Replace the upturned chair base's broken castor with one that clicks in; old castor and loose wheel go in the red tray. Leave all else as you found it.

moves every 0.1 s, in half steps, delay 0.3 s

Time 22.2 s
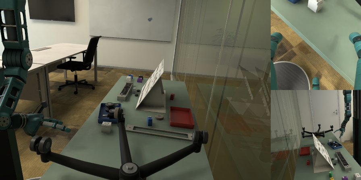C520 R422627436575560528524515404148t500416653i573542653m427542653e383546447

hold
R500498502494496499500t500506500i495497500m505497500
R500494502486490496500t500512500i490494500m510494500
R497492506479484494500t500511500i490494500m510494500
R497490508473482491500t500509500i491495500m509495500
R497486508471482491500t500506500i491495500m509495500
R495482509469482492500t500505500i491495500m509495500
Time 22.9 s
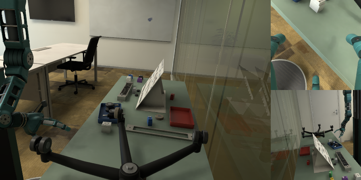C520 R422626436574561528529508405134t500425653i565538653m435538653e383546450

R495478509471480493500t500505500i491495500m509495500
R497474510471478491500t500507500i491495500m509495500
R501470508473478491500t500508500i491495500m509495500
R503464506473478491500t500508500i496498500m504498500
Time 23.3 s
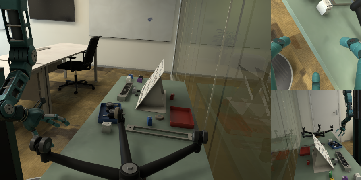C520 R421622438574562525543485411112t500433653i555532653m445532653e383545460

R508460505475476491500t500508500i496498500m504498500
R510460503477474491500t500504500i500500499m500500499
R516460500477474489500t500507500i485491498m515491498
R521460496479472490500t500498500i499499500m501499500
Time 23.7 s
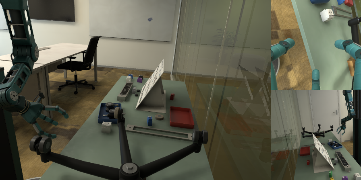C520 R421615439574562525555464425093t500442653i546527653m454527653e380543469

R529464493481472490500t500502499
R535468490481470490500
R544472487483470490500t500503500
R552476486483470488500
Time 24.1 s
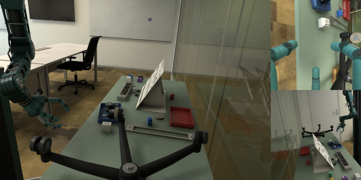C520 R425606439573562530566449446080t500446653i540523652m460523652e375541473

R560480487483470488500
R568482487485468488500
R571482492485468488500
R575484494485470488500
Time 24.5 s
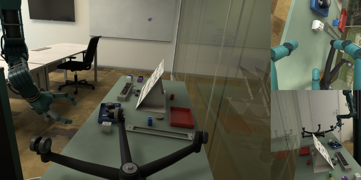C520 R435601437570561538572437469085t500449653i544525653m456525653e372543466

R577484495483470488500
R577484497483470488500
R575486496483470488500
R575488494481470490500
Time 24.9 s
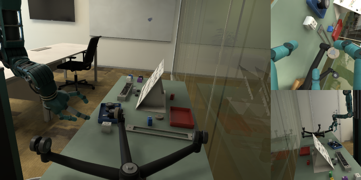C520 R451597436565560547570429495085t500449653i544525653m456525653e376545453

R573488492481472490500
R573488492483472490500
R563490495485474490500
R549492495487480492500
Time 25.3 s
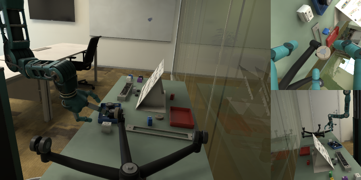C520 R468594435558562553562424520085t500449653i544525653m456525653e387546444

R528496497492488495500
R510498499
hold
hold
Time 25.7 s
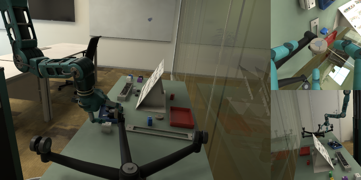C520 R480592434552564556552424538085t500449653i544525653m456525653e399544438

R500502502
R503518512
R504532523
R505534527
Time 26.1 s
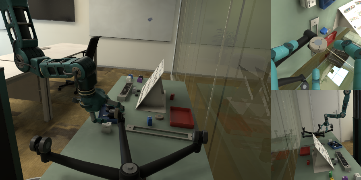C520 R481592434552564556552424539085t500449653i544525653m456525653e401544438

R505530527
R503528525
R504524523
R502514514
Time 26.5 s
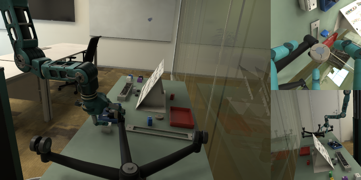C520 R482598439552564556552424539085t500449653i544525653m456525653e400544439

hold
hold
Rt500503500i498499500m502499500
Rt500505500i496498500m504498500
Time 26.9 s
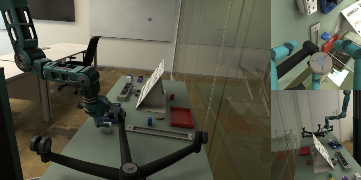C520 R482603443552564556552424539085t500449653i544525653m456525653e400544440

Rt500505500
Rt500505500i496497500m504497500
Rt500505500i496497500m504497500
Rt500505500i496497500m501500500
Rt500506500i495497500
Rt500506500i495497500
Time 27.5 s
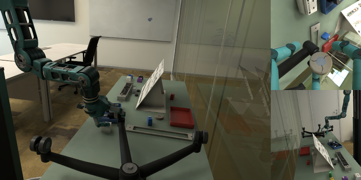C520 R482602443552564556552424539075t500455653i540523653m459523653e400544440

Rt500506500i495497500
Rt500506500i495497500
Rt500506500i495497500
Rt500506500i495497500
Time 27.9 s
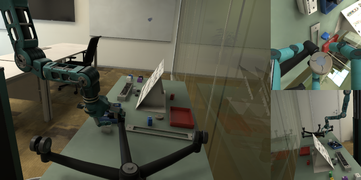C520 R482602443552564556552424539066t500462653i534520653m459523653e400544440

Rt500506500i495497500
Rt500506500i495497500
Rt500506500i495497500
Rt500506500i495497500
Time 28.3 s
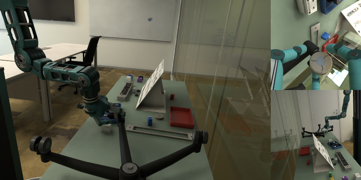C520 R482602443552564556552424539057t500470653i529517653m459523653e400544440

Rt500506500i495497500
Rt500506500i495497500
Rt500506500i495497500
Rt500506500i495497500
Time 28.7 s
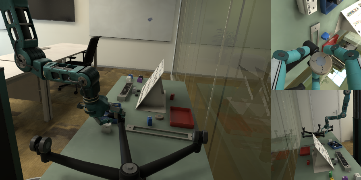C520 R482602443552564556552424539047t500477653i523513653m459523653e400544440

Rt500506500i495497500
Rt500506500i495497500
Rt500506500i495497500
Rt500506500i495497500
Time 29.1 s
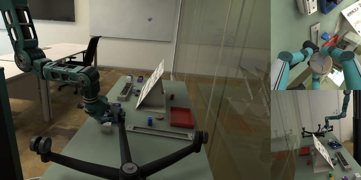C520 R482602443552564556552424539038t500485653i517510653m459523653e400544440

Rt500506500i495497500
Ri494497500
Rt500503499i494497499
hold
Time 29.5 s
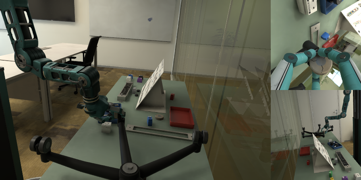C520 R482602443552564556552424539029t500492653i511507653m459523653e400544440

Rt500513493i485491490m516491497
Rt500523485i474485478m530483489
Rt500523485i473485478m530483489
Rm530483489
Rt500523485i470483475m533481487
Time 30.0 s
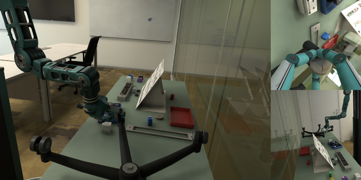C520 R482602443552564556552424539024t500494653i508504653m460523653e400544440

Rt500525482i467481470m536479484
Rt500528479i465480466m540477481
R500496500
R500486500
R500472500
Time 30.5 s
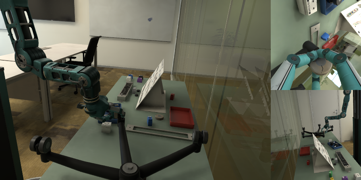C520 R482603443551564557552424539020t500497651i508504653m462522652e400544440

R500460500
R498458496
R502454496
R502448498502502500500m536479483
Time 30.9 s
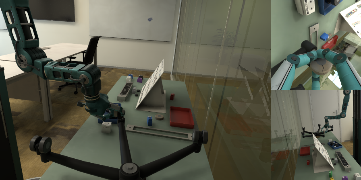C520 R482599443551565557553425539019t500497651i507504652m463521652e400544440

R507442491508510501500
R510440479514520500500
R511448473518524500500
R511460469522528500500
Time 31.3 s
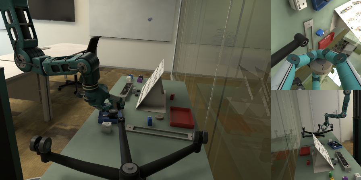C520 R482589442553564556553424537018t500497652i507504652m465520651e400544440

R514468467524530501500
R516470468522528500500
R517468470522528502500
R515468470524528503500
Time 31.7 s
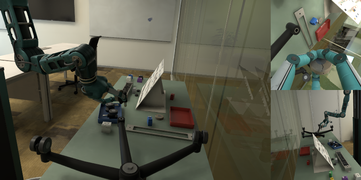C520 R485578436563556553558420515018t500497652i507504652m465520651e401544438

R513468469522528500500
R513468469522530500500
R513468469522530500500
R513468469522528500500
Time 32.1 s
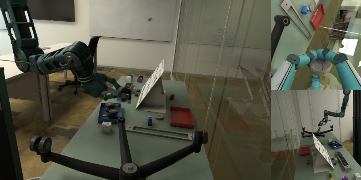C520 R489571429573549547560421488018t500497652i507504652m465520651e403543435

R515466470522528500500
R515466470522530500500
R515468470522530500500
R515468472522528500500
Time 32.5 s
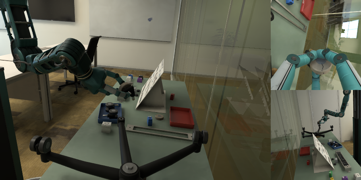C520 R493563422583542537555426462018t500497652i507504652m465520651e403542432

R515466470522528500500
R515466470522530500500
R515468470522530500500
R513468469522528500500
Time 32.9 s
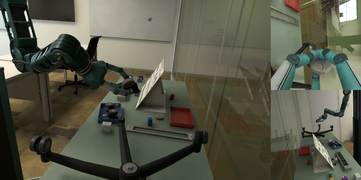C520 R496556415589538525545435439018t500497652i507504652m465520651e403542430

R515466470522528500500
R515466472522530500500
R515466472522530500500
R515466470522530500500
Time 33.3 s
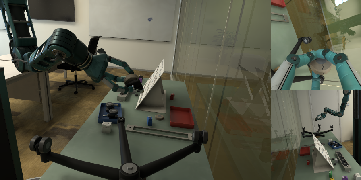C520 R500549408593536510530447420018t500497652i507504652m465520651e404541428

R515466470522528500500
R515466470522528500500
R515466470522530500500
R517466470522530500500
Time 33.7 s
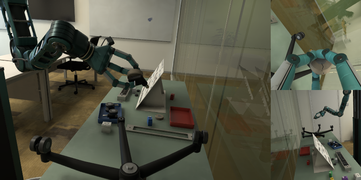C520 R503541400593537495510462408018t500497652i507504652m465520651e406541427

R517466472522528500500
R515466472522528500500
R515466470522530500500
R516466468522530500500
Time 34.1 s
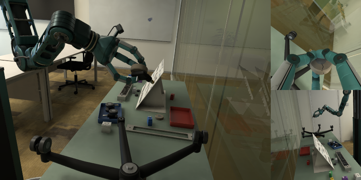C520 R507534393590540481489479403018t500497652i507504652m465520651e408539425

R517466470520530500500
R517466470520530502500
R515466470522528502500
R515466470522528500500
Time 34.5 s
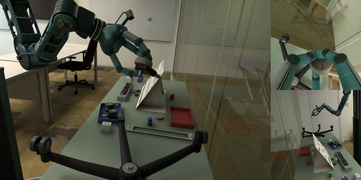C520 R510527386584545469468495405018t500497652i507504652m465520651e413537422

R517466470522530500500
R517466470522530500500
R515466470522530500500
R515466472520528500500
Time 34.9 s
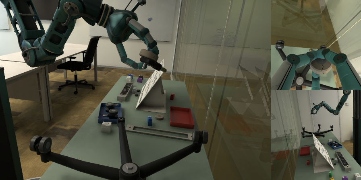C520 R514520379575552460448510415018t500497652i507504652m465520651e419533419

R513472477516522502500
R510480483512516501500
R505488491506510501500
hold
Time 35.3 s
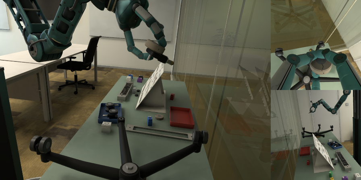C520 R517513372565560454431522431018t500497652i507504652m465520651e427527416

hold
hold
B500500502
B500500508
B500500516
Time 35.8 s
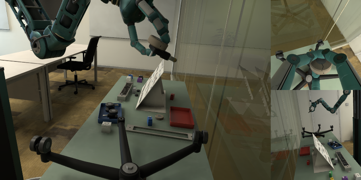C520 R518511371562562452427524436018t500497652i507504652m465520651e430524414

B500500525
R499500504 B500500534
B500500542
Rt500527481i468481471m533481485 B500500549
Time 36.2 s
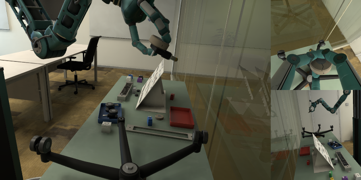C520 R520511374563562454428524435018t500497652i507504652m465520651e431524416

R502500502t500521486i474485479m526485491 B500500555
Rm525485491 B500500561
Rt500522485i472484478m527484490 B500500566
R499498502t500525482i469482473m531482487 B500500571
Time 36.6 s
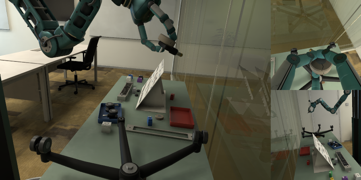C520 R527511394568562462437524426018t500497652i507504652m465520651e434525424

Rt500528480i467481469m534480484 B500500575
Rt500529479i466480467m536479483 B500500578
R499500502500498500500 B500500581
Rt500529478 B500500582
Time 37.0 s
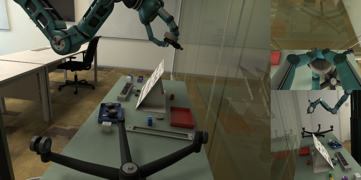C520 R535511428575562476453524415018t500497652i507504652m465520651e437525439

B500500581
B500500581
B500500580
B500500577
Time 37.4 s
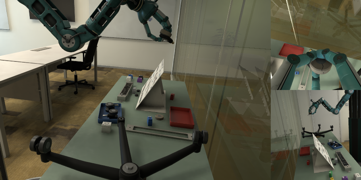C520 R534511471578562495475524406018t500497652i507504652m465520651e437525457

B500500573
R499498498 B500500570
B500500565
B500500558
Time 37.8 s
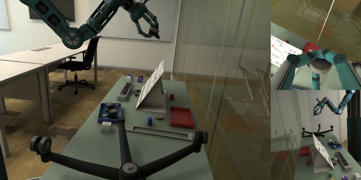C520 R524511511577562514499524403018t500497652i507504652m465520651e432525475

B500500552
R501500497 B500500545
B500500538
B500500529
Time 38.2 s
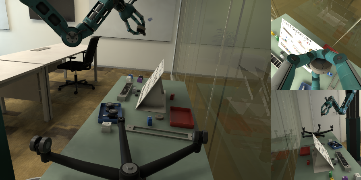C520 R508511542572562529518524405018t500497652i507504652m465520651e425525488

B500500521
R501500497 B500500513
R503498497
B506500500
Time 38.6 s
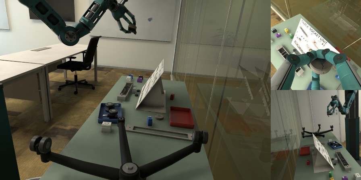C520 R495511558568562538529524407018t500497652i507504652m465520651e420525495

B515500499
R501502504500502500500 B524500499
B533500499
B541500499
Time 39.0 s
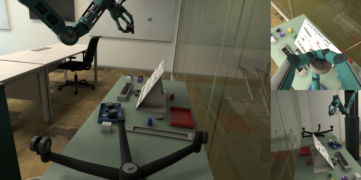C520 R493510561568562540532524408018t500497652i507504652m465520651e420524497

R502504508 B549500500
B555500500
B560500499
B564500499
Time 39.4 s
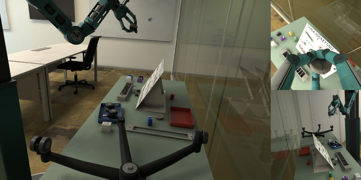C520 R499510574568562539531524408018t500497652i507504652m465520651e425525509

B567500499
B569500499
B568500499
B566500499
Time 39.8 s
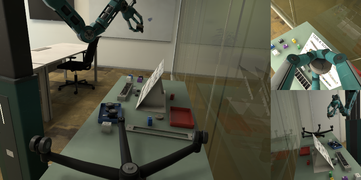C520 R510511597568562539531524408018t500497652i507504652m465520651e436525533

B563500499
B559500500
B553500500
B546500499
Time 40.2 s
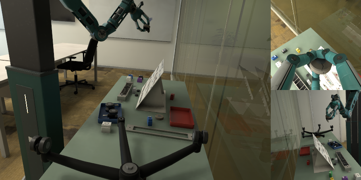C520 R523511625568562539530524408018t500497652i507504652m465520651e448525560

B539500499
B530500500
B521500500
B512500500
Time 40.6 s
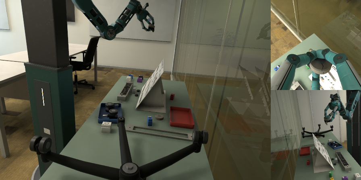C520 R533511647568562538530524408018t500497652i507504652m465520651e458525582

B504500498
B500500489
B499500476
B500500463
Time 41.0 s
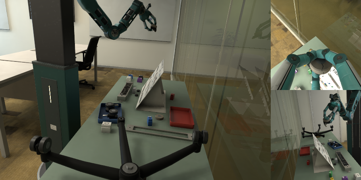C520 R537511656568562538530524408018t500497652i507504652m465520651e462525591

R504502499 B500500452
B500500441
R504500498 B500500434
R500498496 B500500429
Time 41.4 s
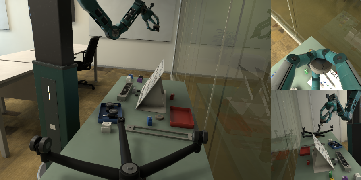C520 R543511646571562534524524406018t500497652i507504652m465520651e465525587

B500500427
B500500426
B500500428
B500500432
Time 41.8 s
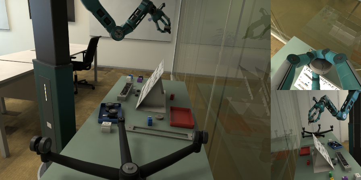C520 R562511617576562520505524403018t500497652i507504652m465520651e473525574

B500500439
B500500448
B500500459
R499498502 B500500471
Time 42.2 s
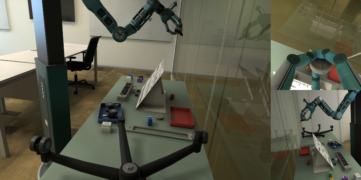C520 R574511581578562503484524404018t500497652i507504652m465520651e478525559

R499498504 B500500484
R499500507
hold
hold
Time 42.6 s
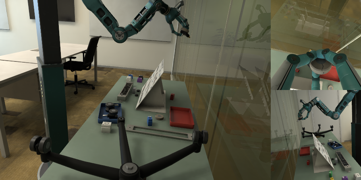C520 R578511558578562492472524407018t500497652i507504652m465520651e480525549

hold
hold
hold
R500504500
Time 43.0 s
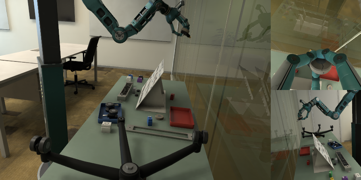C520 R578511558578562491471524408018t500497652i507504652m465520651e480525549

R500516500e500516500
R499528502e502530501
R500536500e502538501
R500544500e497542500
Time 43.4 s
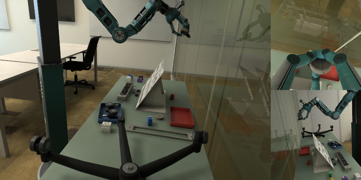C520 R578511558578562492471524408018t500497652i507504652m465520651e479525549

R500552500e494546501
R500546500e497544500
R500540500e500540500
R500538500e500540500
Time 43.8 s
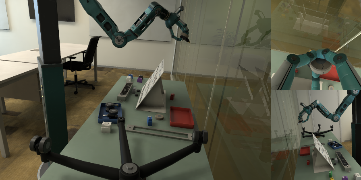C520 R578520558578562492471524407018t500497652i507504652m465520651e479533549

R500540500e500540500
R500538500e500540500
R500538500e500540500
R499540502e500540500
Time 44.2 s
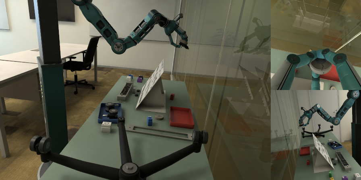C520 R578529558578562492471524407018t500497652i507504652m465520651e479542549

R499540502e500540500
R500538500e500540500
R498538499e501540498
R498538499e501540498
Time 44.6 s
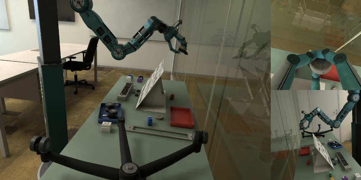C520 R578538558578562492471524407018t500497652i507504652m465520651e479551549

R500538500e500540500
R500540500e500540500
R500536500e503538500
R500530500e506536499
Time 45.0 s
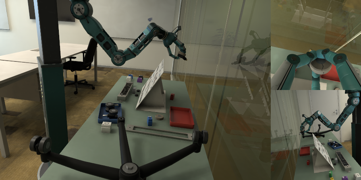C520 R578547558578562492471524407018t500497652i507504652m465520651e479560549

R500518500e506524499
hold
hold
hold
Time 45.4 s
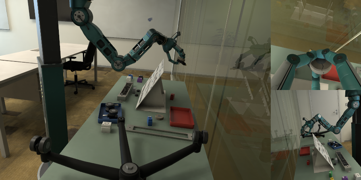C520 R578555558578562492471524408018t500497652i507504652m465520651e479568549

hold
hold
R505512471507508501500
R508522438514518501500
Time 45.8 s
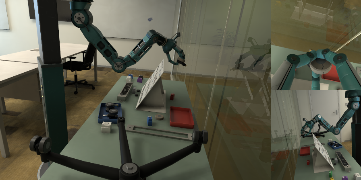C520 R578556558578562492471524407018t500497652i507504652m465520651e480569549

R508528415518524499500
R506532404521526499500
R503536401523524503500
R502534400523524503500
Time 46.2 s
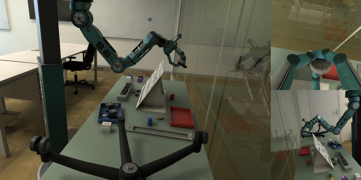C520 R579558551577563490465529411018t500497652i507504652m465520651e478570546

R499532400523524500500
R495536402524524501500
R494546407523524503500
R493556414523524503500
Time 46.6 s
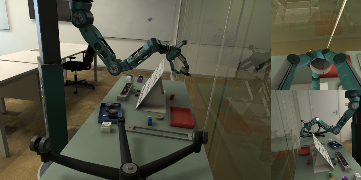C520 R580566530574566487449542425018t500497652i507504652m465520651e475572538

R493570424524526501500
R492580435523526500500
R489586446521526499500
R484590452521526496500
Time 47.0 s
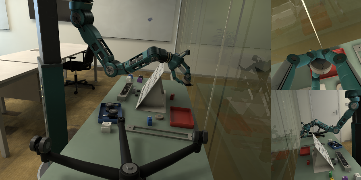C520 R579576509570570486436554445018t500497652i507504652m465520651e472572531

R479592458519526495500
R478588463518526496500
R482572468514522498500
R487554477510516500500
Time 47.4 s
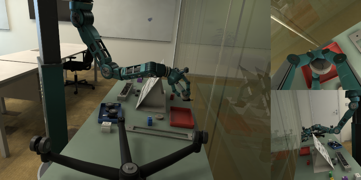C520 R576595496568572486428562469018t500497652i507504652m465520651e467575529

R493528489
hold
R500500500500500500500
hold
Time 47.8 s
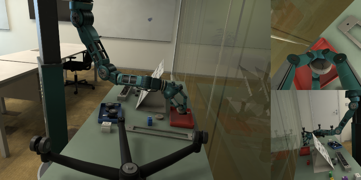C520 R573611489567572483426566488018t500497652i507504652m465520651e463577529

hold
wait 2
R502518504502502504500
R502536507504502511500
R501538506
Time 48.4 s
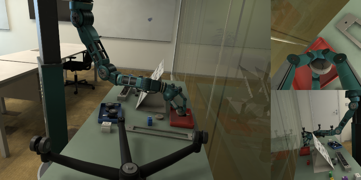C520 R572612488567573483425566489018t500497652i507504652m465520651e463577529

R500528500
R498524499
R498520499
R500518500
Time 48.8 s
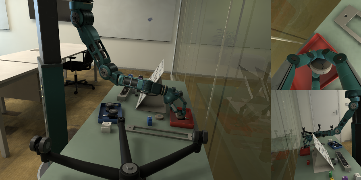C520 R573619489563576484422562491018t500497652i507504652m465520651e465576529

R500516500t500523485i472484477m528484489
Rt500508496i490494494m510494498
Rt500499500i501500500m500500501
Rt500499500m499500500
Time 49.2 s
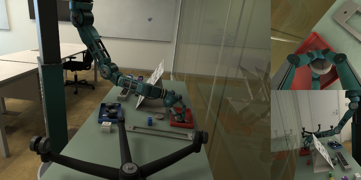C520 R573623489563576483422562491018t500497652i507504652m465520651e466575528

Rt500499499i501501499m499500500
Rt500499499i501501499m499500499
Rt500497499i502501499m499501499
R500500500
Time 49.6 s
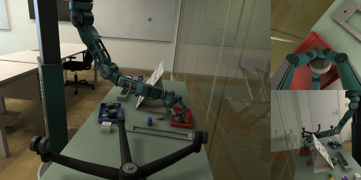C520 R572624489563576483422562491023t500494653i509505653m462522652e466575528

hold
hold
hold
R494494505t500501500
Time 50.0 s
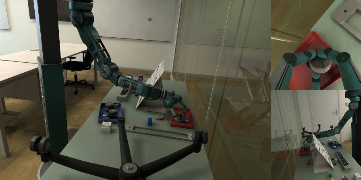C520 R572624489563576484422562491027t500491652i511506652m461522651e466575528

R485486509
R479482511t500499500i501501500
R479480511t500497500i502501500m500500501
R476480512t500494501i505503501
R476476512t500490501i505503501m501499501
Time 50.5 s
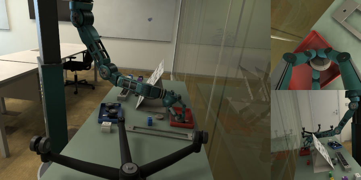C520 R571623490563576484422562491028t500492652i511506652m461523651e464577530

R483462509m502499501
R491448505m503498500
R495446504m504498500
R499452502m504498500
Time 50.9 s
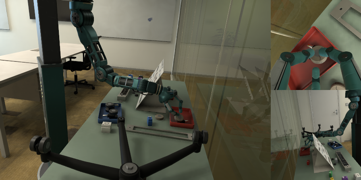C520 R566618493563576483422562491035t500486652i515509653m461523652e458581533

R500472500m504498501
Rm504498501
Rm504497500
Rm505497500
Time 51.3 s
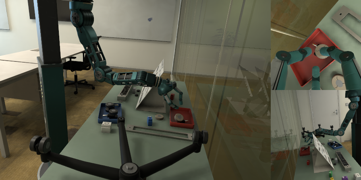C520 R564607493563576483422562491036t500480653i517510653m465520652e457582533

Rm505497500 B500500499
Rm504497500 B500500490
Rm504498500 B500500473
R500500497500502500500m504498500 B500500456
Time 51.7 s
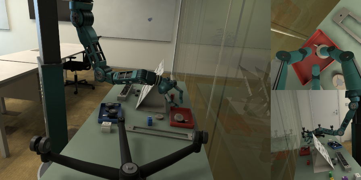C520 R564606493563576483422562491033t500480653i517510653m469518653e457581533

Rm504498500 B500500448
R499500497m504497500 B500500448
Rm504497500 B500500457
Rm504497500 B500500474
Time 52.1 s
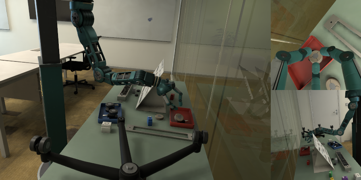C520 R560606482561576478422562497029t500480653i517510653m474515653e456581530

R501500503m504497500 B504500491
R502500505 B515500501
B530500503
B543500502
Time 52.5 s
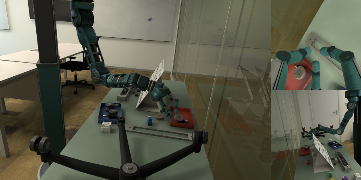C520 R551606462558576471422562507025t500480653i517510653m479512653e454581523

B549500501
B548500501
Rm501500500 B538500501
B523500500
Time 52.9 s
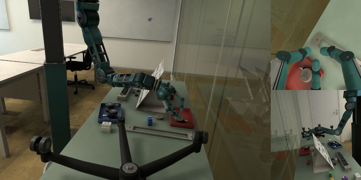C520 R562605467558576471422563507023t500481653i517510653m482510653e465581527

hold
hold
hold
hold
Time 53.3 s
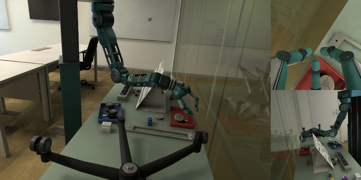C520 R580606473558576471422562507023t500481653i517510653m482510653e481581533

hold
hold
hold
hold
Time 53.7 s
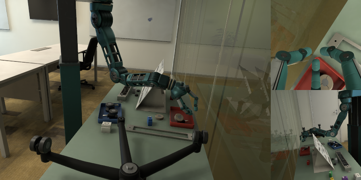C520 R578606472558576471422562507023t500481653i517510653m483510653e481581533

R468502502496502509500t500495500i504502500m497502500
R439504505492506521500t500490500i509505500m492505500
R420504509491510527500t500485500i513508500m487507500
R410502511490512529500t500483500i516509500m485509500
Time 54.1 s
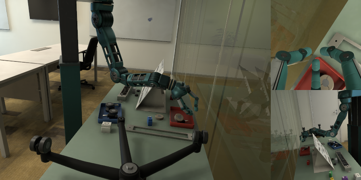C520 R578606472558576471422562507023t500481653i517510653m483510653e481581533

R406500514491516531500t500485500i515508500m485508500
R411498518491518531500
R413498522494518530500
R415498523494520530500
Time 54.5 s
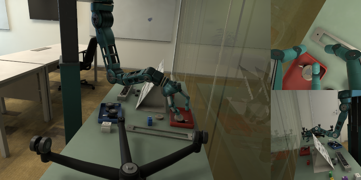C520 R561607474542583462413548508050t500465653i529517653m471516653e474586538

R416498525494522530500
R417498528496522531500
R418500531498520530500
R420504531500522531500
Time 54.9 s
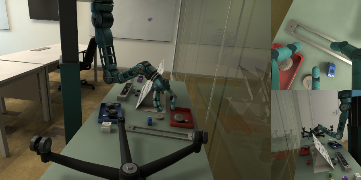C520 R541607477517587453406528519071t500456653i538522653m462522653e467588545

R420506530500522531500
R422506531501522530500
R421506532503522530500
R421508532503522530500
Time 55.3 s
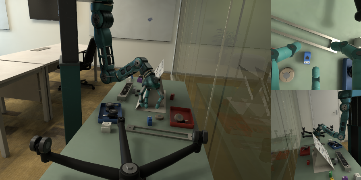C520 R522607484490586451406508534072t500456653i538522653m462522653e463590550

R421508532503524530500
R421508532504524529500
R424508531504522529500
R427506531505520527500
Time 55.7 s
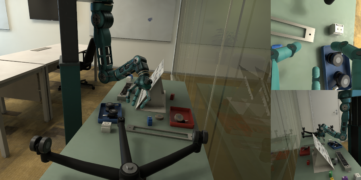C520 R504608491464582455413488548072t500456653i538522653m462522653e459590553

R438504525505518522500
R455504518503514517500
R478502509502508510500
hold
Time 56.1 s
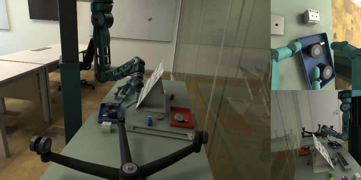C520 R486609498441573465427470561072t500456653i538522653m462522653e455591556

R500500500
hold
R498504499
R494520495500498500500
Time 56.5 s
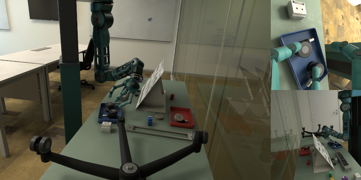C520 R480610500433568471434464565072t500456653i538522653m462522653e453591557

R487536489
R485540490
R486538493498498499500
R486536493
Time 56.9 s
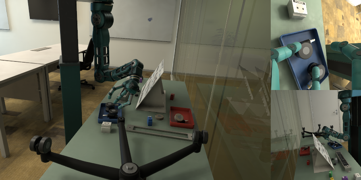C520 R479613499433568470433463565072t500456653i538522653m462522653e452591557

R487530494
R493518496500500500500
hold
hold
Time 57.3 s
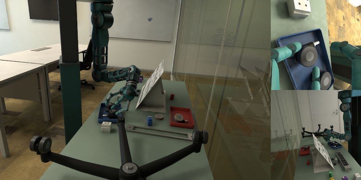C520 R476621498434568469433464565072t500456653i538522653m462522653e448591560

Rt500503500i497498500m503498500
Rt500509500i492496500m508496500
Rt500512500i489494500m511494500
Rt500513500i489494500m511494500
Rt500503499i496498499m505497499
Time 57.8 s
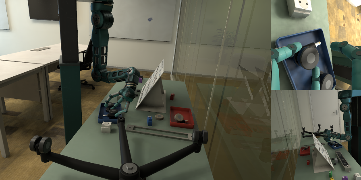C520 R475622497433568469433464565069t500458653i537522653m463522653e447591561

Rt500514495i484491493m519489492
Rt500525489i473484484m533481482
Rt500531485i469482480m538478477
Ri481489487
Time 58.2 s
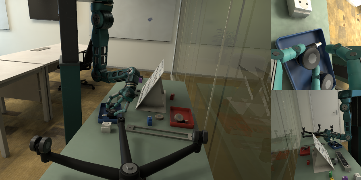C520 R475622497433568469433464565052t500465653i527516652m468518654e447591561

Rt500534485i491495496m540477476
Rt500533485i500500503
Ri501501504
hold
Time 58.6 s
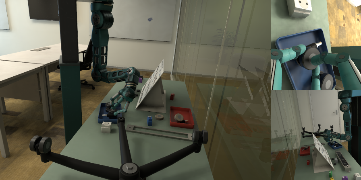C520 R475622497434568469433464565031t500467652i497498634m470517652e447591561

R500496500t500531486m539478477
R502482501t500530487m538478478
R505464503i501501500m537479479
R513450506t500529488i502501501
R518442509m536479480
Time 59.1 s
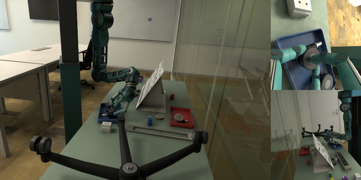C520 R475622497433568470433464565030t500467652i498499638m470517652e447591561

R516448508
R513462506t500530487m537479479
R507480504i499500499
hold
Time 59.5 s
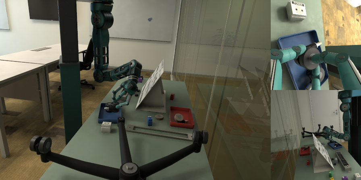C520 R478611499434568469433464565029t500467652i499500639m470517652e451591558

hold
hold
E493500
E472498
E441497
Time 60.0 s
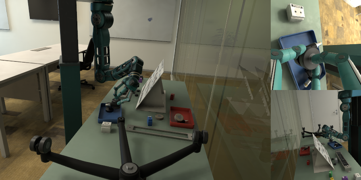C520 R479607499434568469433464565029t500467652i499499638m470517652e454591557

R500498500 E407495
E380494
E361492
E355492
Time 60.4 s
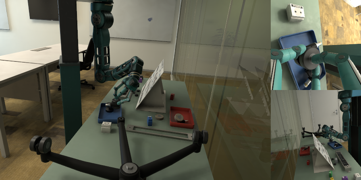C520 R479607499433568469433464565029t500467652i499499638m470517652e454591557

E361492
E380494
E409495
E444497
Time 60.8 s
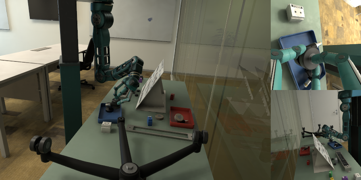C520 R479607499434568469433464565030t500467652i499499638m470517652e454591557

R500500500
hold
hold
hold
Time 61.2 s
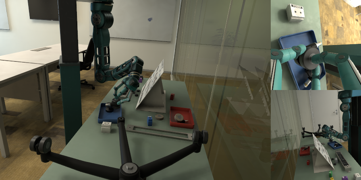C520 R479607499434568469433464565030t500467652i499499638m470517652e454591557

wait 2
R500490484498500488500
R501482466494498477500m538479478
R500478456493498469500
R498476453492500465500
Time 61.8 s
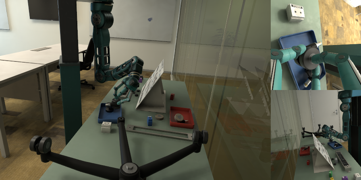C520 R479607499434568469433464565030t500467652i499499638m470517652e454591557

R498474450491500464500
R501474450489498465500
R502476452489500465500m538479478
R503478453491500464500m538480478
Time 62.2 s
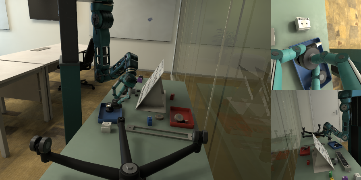C520 R480603490450580466427482566030t500467652i499499638m470517652e453591556

R503480453492500462500m538480478
R502482455494502464500m538480478
R503486459495502465500m538480478
R502486462497502464500m538480478
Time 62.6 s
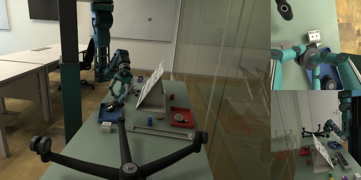C520 R481598479473588460425507566030t500467652i499499638m470517652e453591555

R501486463498502463500m538480478
R499486464500502462500m538480478
R499488467501500463500m538480478
R499490470504500463500m538480478
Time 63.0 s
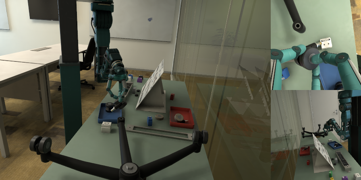C520 R482594470498591458431529567030t500467652i499499638m470517652e453591553

R497492471505500462500m538480478
R496494473507500464500m538480478
R497496474507500464500m538480478
R498500473507500464500m538480478
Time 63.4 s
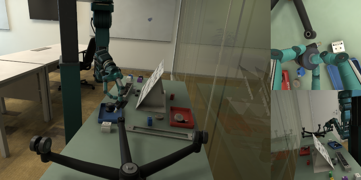C520 R483592463523588459443546568030t500467652i499499638m470517652e453590549

R498506473508500465500m538480478
R498508476509500467500m538480478
R498508481508500472500m538480478
R497506487505500481500m538480478
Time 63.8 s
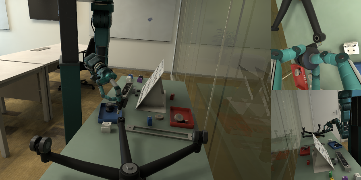C520 R483591457547580464457557570030t500467652i499499638m470517652e451590546

R499504493501500489500m538480478
Rm538480478
R500500500m538480478
Rm538480478
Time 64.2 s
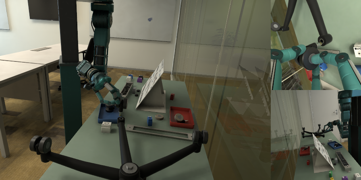C520 R483592452563571468469560574030t500467652i499499638m470517652e449589543

R500500500m538480478
R502506499502500499500m538480478
R503512497500500497500m538480478
R503516497m539480478
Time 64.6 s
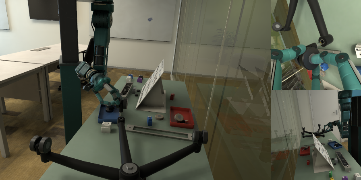C520 R483593452564570468471561574030t500467652i499499638m470517652e449589543

R500516500m539480478
R500516500m539480478
R500514500m538480478
R500508500m538480478
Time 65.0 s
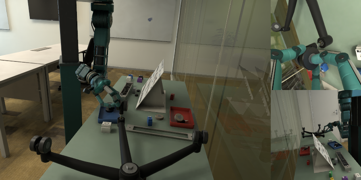C520 R484595451565569469471561574029t500467652i499499638m470517652e449590544

Rm538480478
Rm539480478
Rm539480478
R500502500m539480478
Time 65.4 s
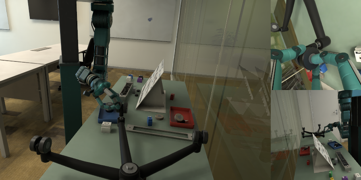C520 R483598451565569469471561574030t500467652i499499638m470517652e450590545

R500514500m539480478
R500528500m539480478
R500536500m539480478
R498536501m539480478
R500538500
R500532500t500532486i499499500m538478478
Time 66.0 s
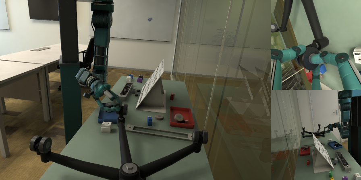C520 R484600451566569469471561574030t500467652i499499638m470517652e450590546

R500520500t500534485i498499499m539478477
R502508499
R500496500
R500488500
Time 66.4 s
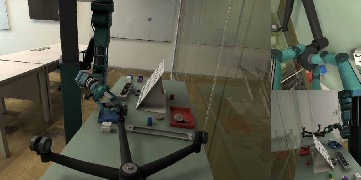C520 R483601452567566467473563573030t500466652i499499638m470517652e450590546

R499488498
Rt500531486i501501501m538478478
R498490501
Rt500529487i503501502m537479479
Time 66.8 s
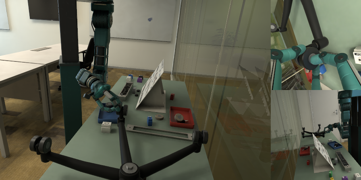C520 R484601451565569469471561574031t500467652i497498638m470517652e450590546

Rt500528488m536480480
R498494501i502501502
R498498501t500521492i501501500m528484487
R498500501t500507498i500500499m510494497
Rt500499500m500500501
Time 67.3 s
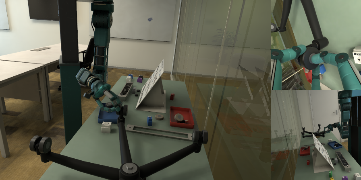C520 R484600451565570469470560574029t500467652i499500639m470518652e450590545

Rt500499500m499500500
Rt500499500i501501501m499501500
Rt500498500i502501501m499501499
Rt500494499i509505504m496502499
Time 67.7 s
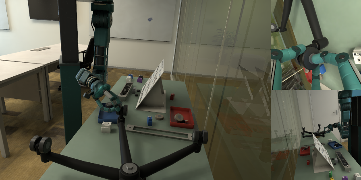C520 R483600451565569469471561574031t500466652i500500639m468519653e450590546

Rt500488500i525514510m491505499
Rt500491500i530517511m493504500
Rt500497501i526515509m497502500
Ri517510504m502499500
R500500500t500502500i509505502
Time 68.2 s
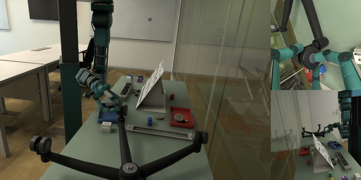C520 R483600451565569468471561574045t500459652i508505643m463521652e450590546

Ri505503501
hold
hold
R482482510
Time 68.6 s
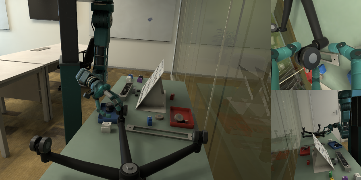C520 R483600452565569469471561574069t500456653i535520652m461522652e450590546

R467460517
R469442515
R482432512500498500500t500497500i503502500m498501500
R504444527498490501500
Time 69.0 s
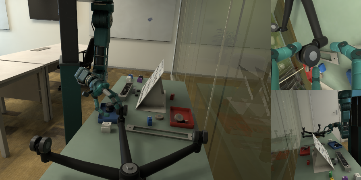C520 R481598453565569468471561574070t500457652i537521653m462522652e449590546

R526464548495480504500
R542490564492472506500
R551508572489468506500
R557518567488466504500
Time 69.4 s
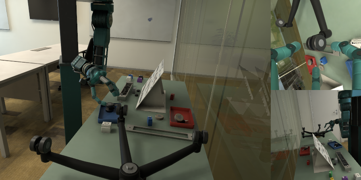C520 R479585458566569471467562572074t500454652i539523653m461523652e448589543

R562524557488466504500
R568530548490466503500
R570532541490466503500
R572532537488466502500
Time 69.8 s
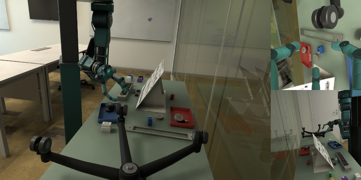C520 R491587473569570481449565556075t500454652i540523653m460523652e450590550

R573534536490466500500
R573534536490466500500
R572532537488466502500
R572532537488466502500
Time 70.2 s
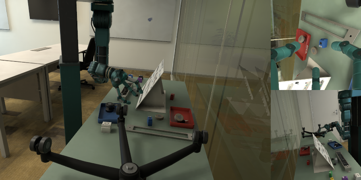C520 R506594483570571493435568535075t500454652i540523653m460523652e452591554

R569532537489466499500
R567534538489466499500
R567536538490468500500
R566540539488468502500
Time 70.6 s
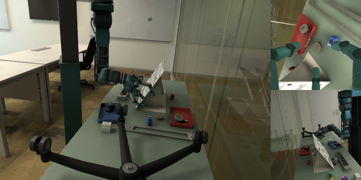C520 R522602491569572505428569511075t500454652i540523653m460523652e453591552

R560542539488468502500
R548536533493474501500
R531528526496482501500
R516516513496490501500
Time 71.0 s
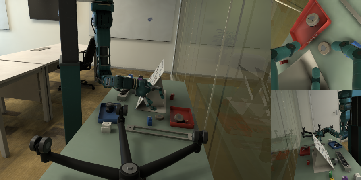C520 R537610501566573516428568487075t500454652i540523653m460523652e456590548

hold
hold
hold
hold
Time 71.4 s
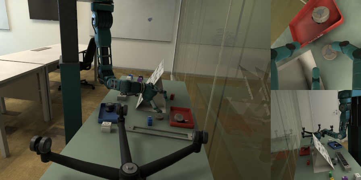C520 R543615505563575521429567476075t500454652i540523653m460523652e459589545

R504524502
R510546502
R511550504
R510544502
R507540502500500500500
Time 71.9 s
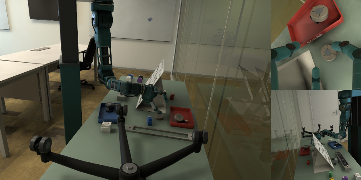C520 R543619505563575521429567476075t500454652i540523653m460523652e459589545

R507534502
R504520502
hold
R500502500
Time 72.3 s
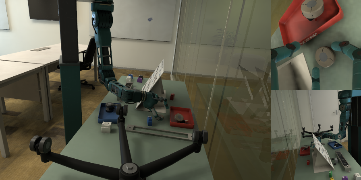C520 R545629506563574521430567476075t500454652i540523653m460523652e460589545

Rt500505500i495497500m505497500
Rt500511500i490494500m509495500
Rt500512500i490494500m510494500
Rt500502500i497498500m503498500
Rt500505499i492495498m508495498
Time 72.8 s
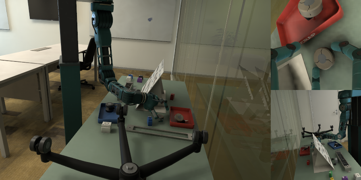C520 R546630506563574521429567476066t500459652i536521653m464521652e460589544

Rt500509497i486492495m514492495
Rt500513496i483490494m517490494
hold
Rt500504499
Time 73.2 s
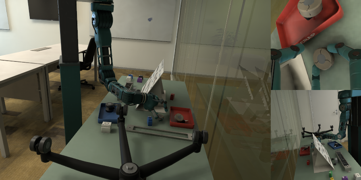C520 R546630506563574521429567476054t500465652i531518652m469518652e460589544

hold
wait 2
R500482500t500499500i485491495m515491495
R500462500
R500448500i486492495m514492495
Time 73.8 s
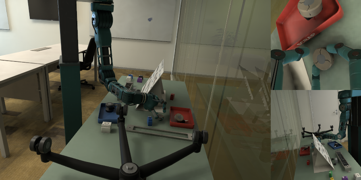C520 R546630506563574521429567476046t500476649i530517652m470517652e460589544

R500442500i485491495m515491495
R500446500
R500456500t500501500
R500476500i484491494
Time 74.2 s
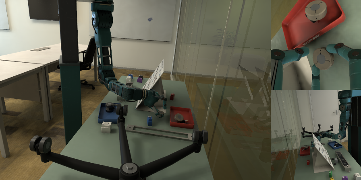C520 R546623506563574521429567476046t500475649i530517652m470517652e460589545

hold
hold
R529492497494498505500t500499500i485491495
R556482496489496512500
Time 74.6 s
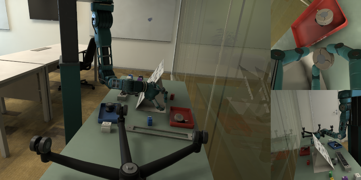C520 R546614506563575521429567476046t500476649i530517652m470517652e460589545

R568474498485492520500i486492495m514492495
R571472501486490524500i485491495m515491495
R580476500495490519500t500501500
R587486499504490512500
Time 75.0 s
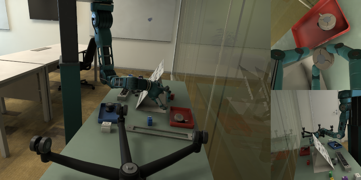C520 R552612506560578519427563472046t500476649i530517652m470518652e464588541

R589500510508488501500
R586518526509488492500
R568534542512490483500
R547544554514492479500t500499500
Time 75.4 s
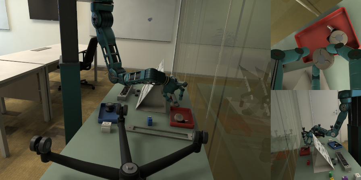C520 R569608506546586520421550464046t500476649i530517652m470518652e480581531

R521540555511494478500i486492495m514492495
R505526545505496483500
R497512525500498490500i485491495m515491495
hold
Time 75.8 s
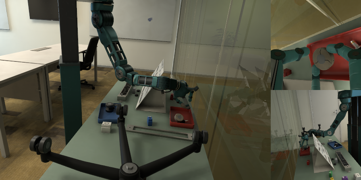C520 R584614514552580531430561463046t500476649i530517652m470518652e489577530

R501500502502500499500t500501500
hold
R500500500
hold
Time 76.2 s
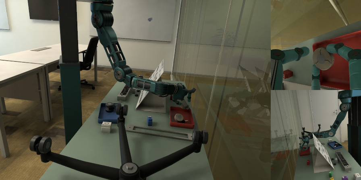C520 R585617521558575533436567462046t500475649i530517652m470518652e487579533

R500514500t500499500
R500534500
R502540499i486492495m514492495
R502538499i485491495m515491495
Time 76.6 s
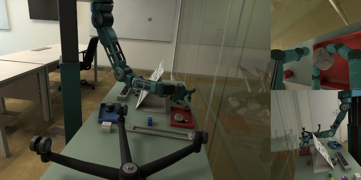C520 R585617521558574534436567463046t500476649i530517652m470518652e487579533

R499534498t500501500
R497528500
R500518500t500498501i488493496m512493496
Rt500490503i496498499m504498499
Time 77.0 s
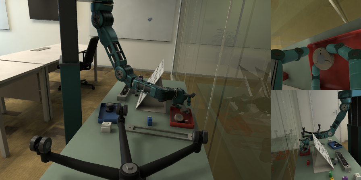C520 R585625521558574534436567463046t500475649i530517652m470518652e488578531

Rt500483503i505503500m495503500
Rt500484502i507504500m493504500
Ri507504500m493504500
Rm496502501
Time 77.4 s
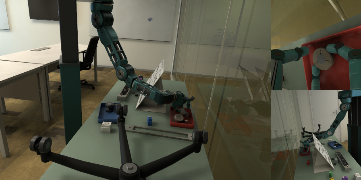C520 R585629521558574534436567463049t500473650i530518652m469518652e490577531

hold
Ri502501501
hold
hold
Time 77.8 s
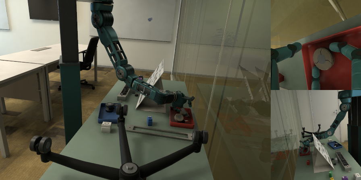C520 R585629521558574534436567463069t500457652i537521652m463521652e490577531

R500480500
R500456500t500497500i504503500m495503500
R500434500t500491501i507504500m492505500
R500424500t500486501i511506500m488507500
R498432501t500488500i510506500m490506500
R501450502
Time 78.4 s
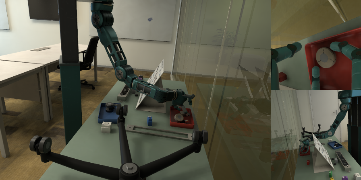C520 R585625520558574534436567463071t500456652i538522653m462522653e488578532

R501474502
R502492499
R500498500
R500498500
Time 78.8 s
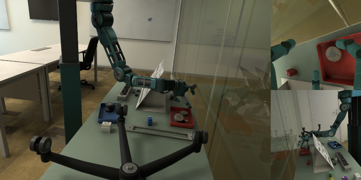C520 R585611521558574534436567463098t500442653i549528653m450529653e486579533

R497498497
R490484475500504497500
R481468451501508494500
R472456435502510493500
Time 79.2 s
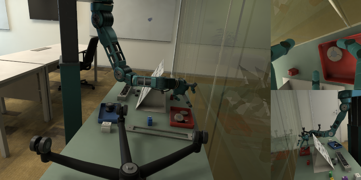C520 R585609521558574534436567463100t500442652i550529653m450529653e487579533

R469448424505512493500
R468446420505512493500
R467446418504512492500
R467448421504512492500
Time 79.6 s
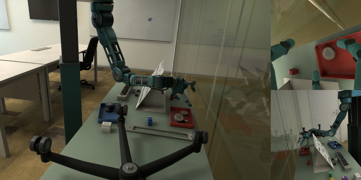C520 R582603511562572532436569467100t500442652i550529653m450529653e484579530

R469450427502512493500
R475460441501510494500
R482470456502508496500
R491484476
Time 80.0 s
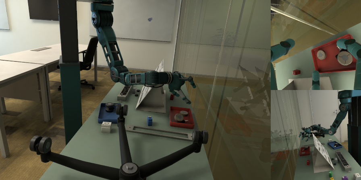C520 R575591493569567528438574475100t500442652i550529653m450529653e481577523

hold
hold
hold
hold
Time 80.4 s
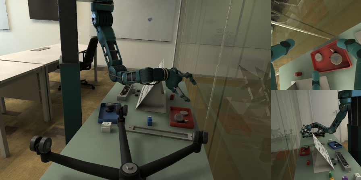C520 R570584483572564525439576479100t500442652i550529653m450529653e480575518

hold
hold
hold
hold
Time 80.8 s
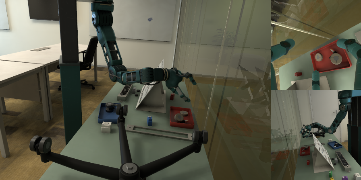C520 R571584483572565525439576479100t500442652i550529653m450529653e480575518

hold
hold
hold
hold
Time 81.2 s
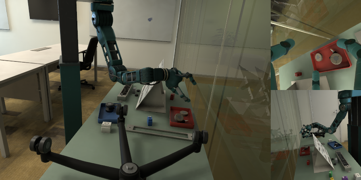C520 R571584483572565525439576479100t500442652i550529653m450529653e480575518

done
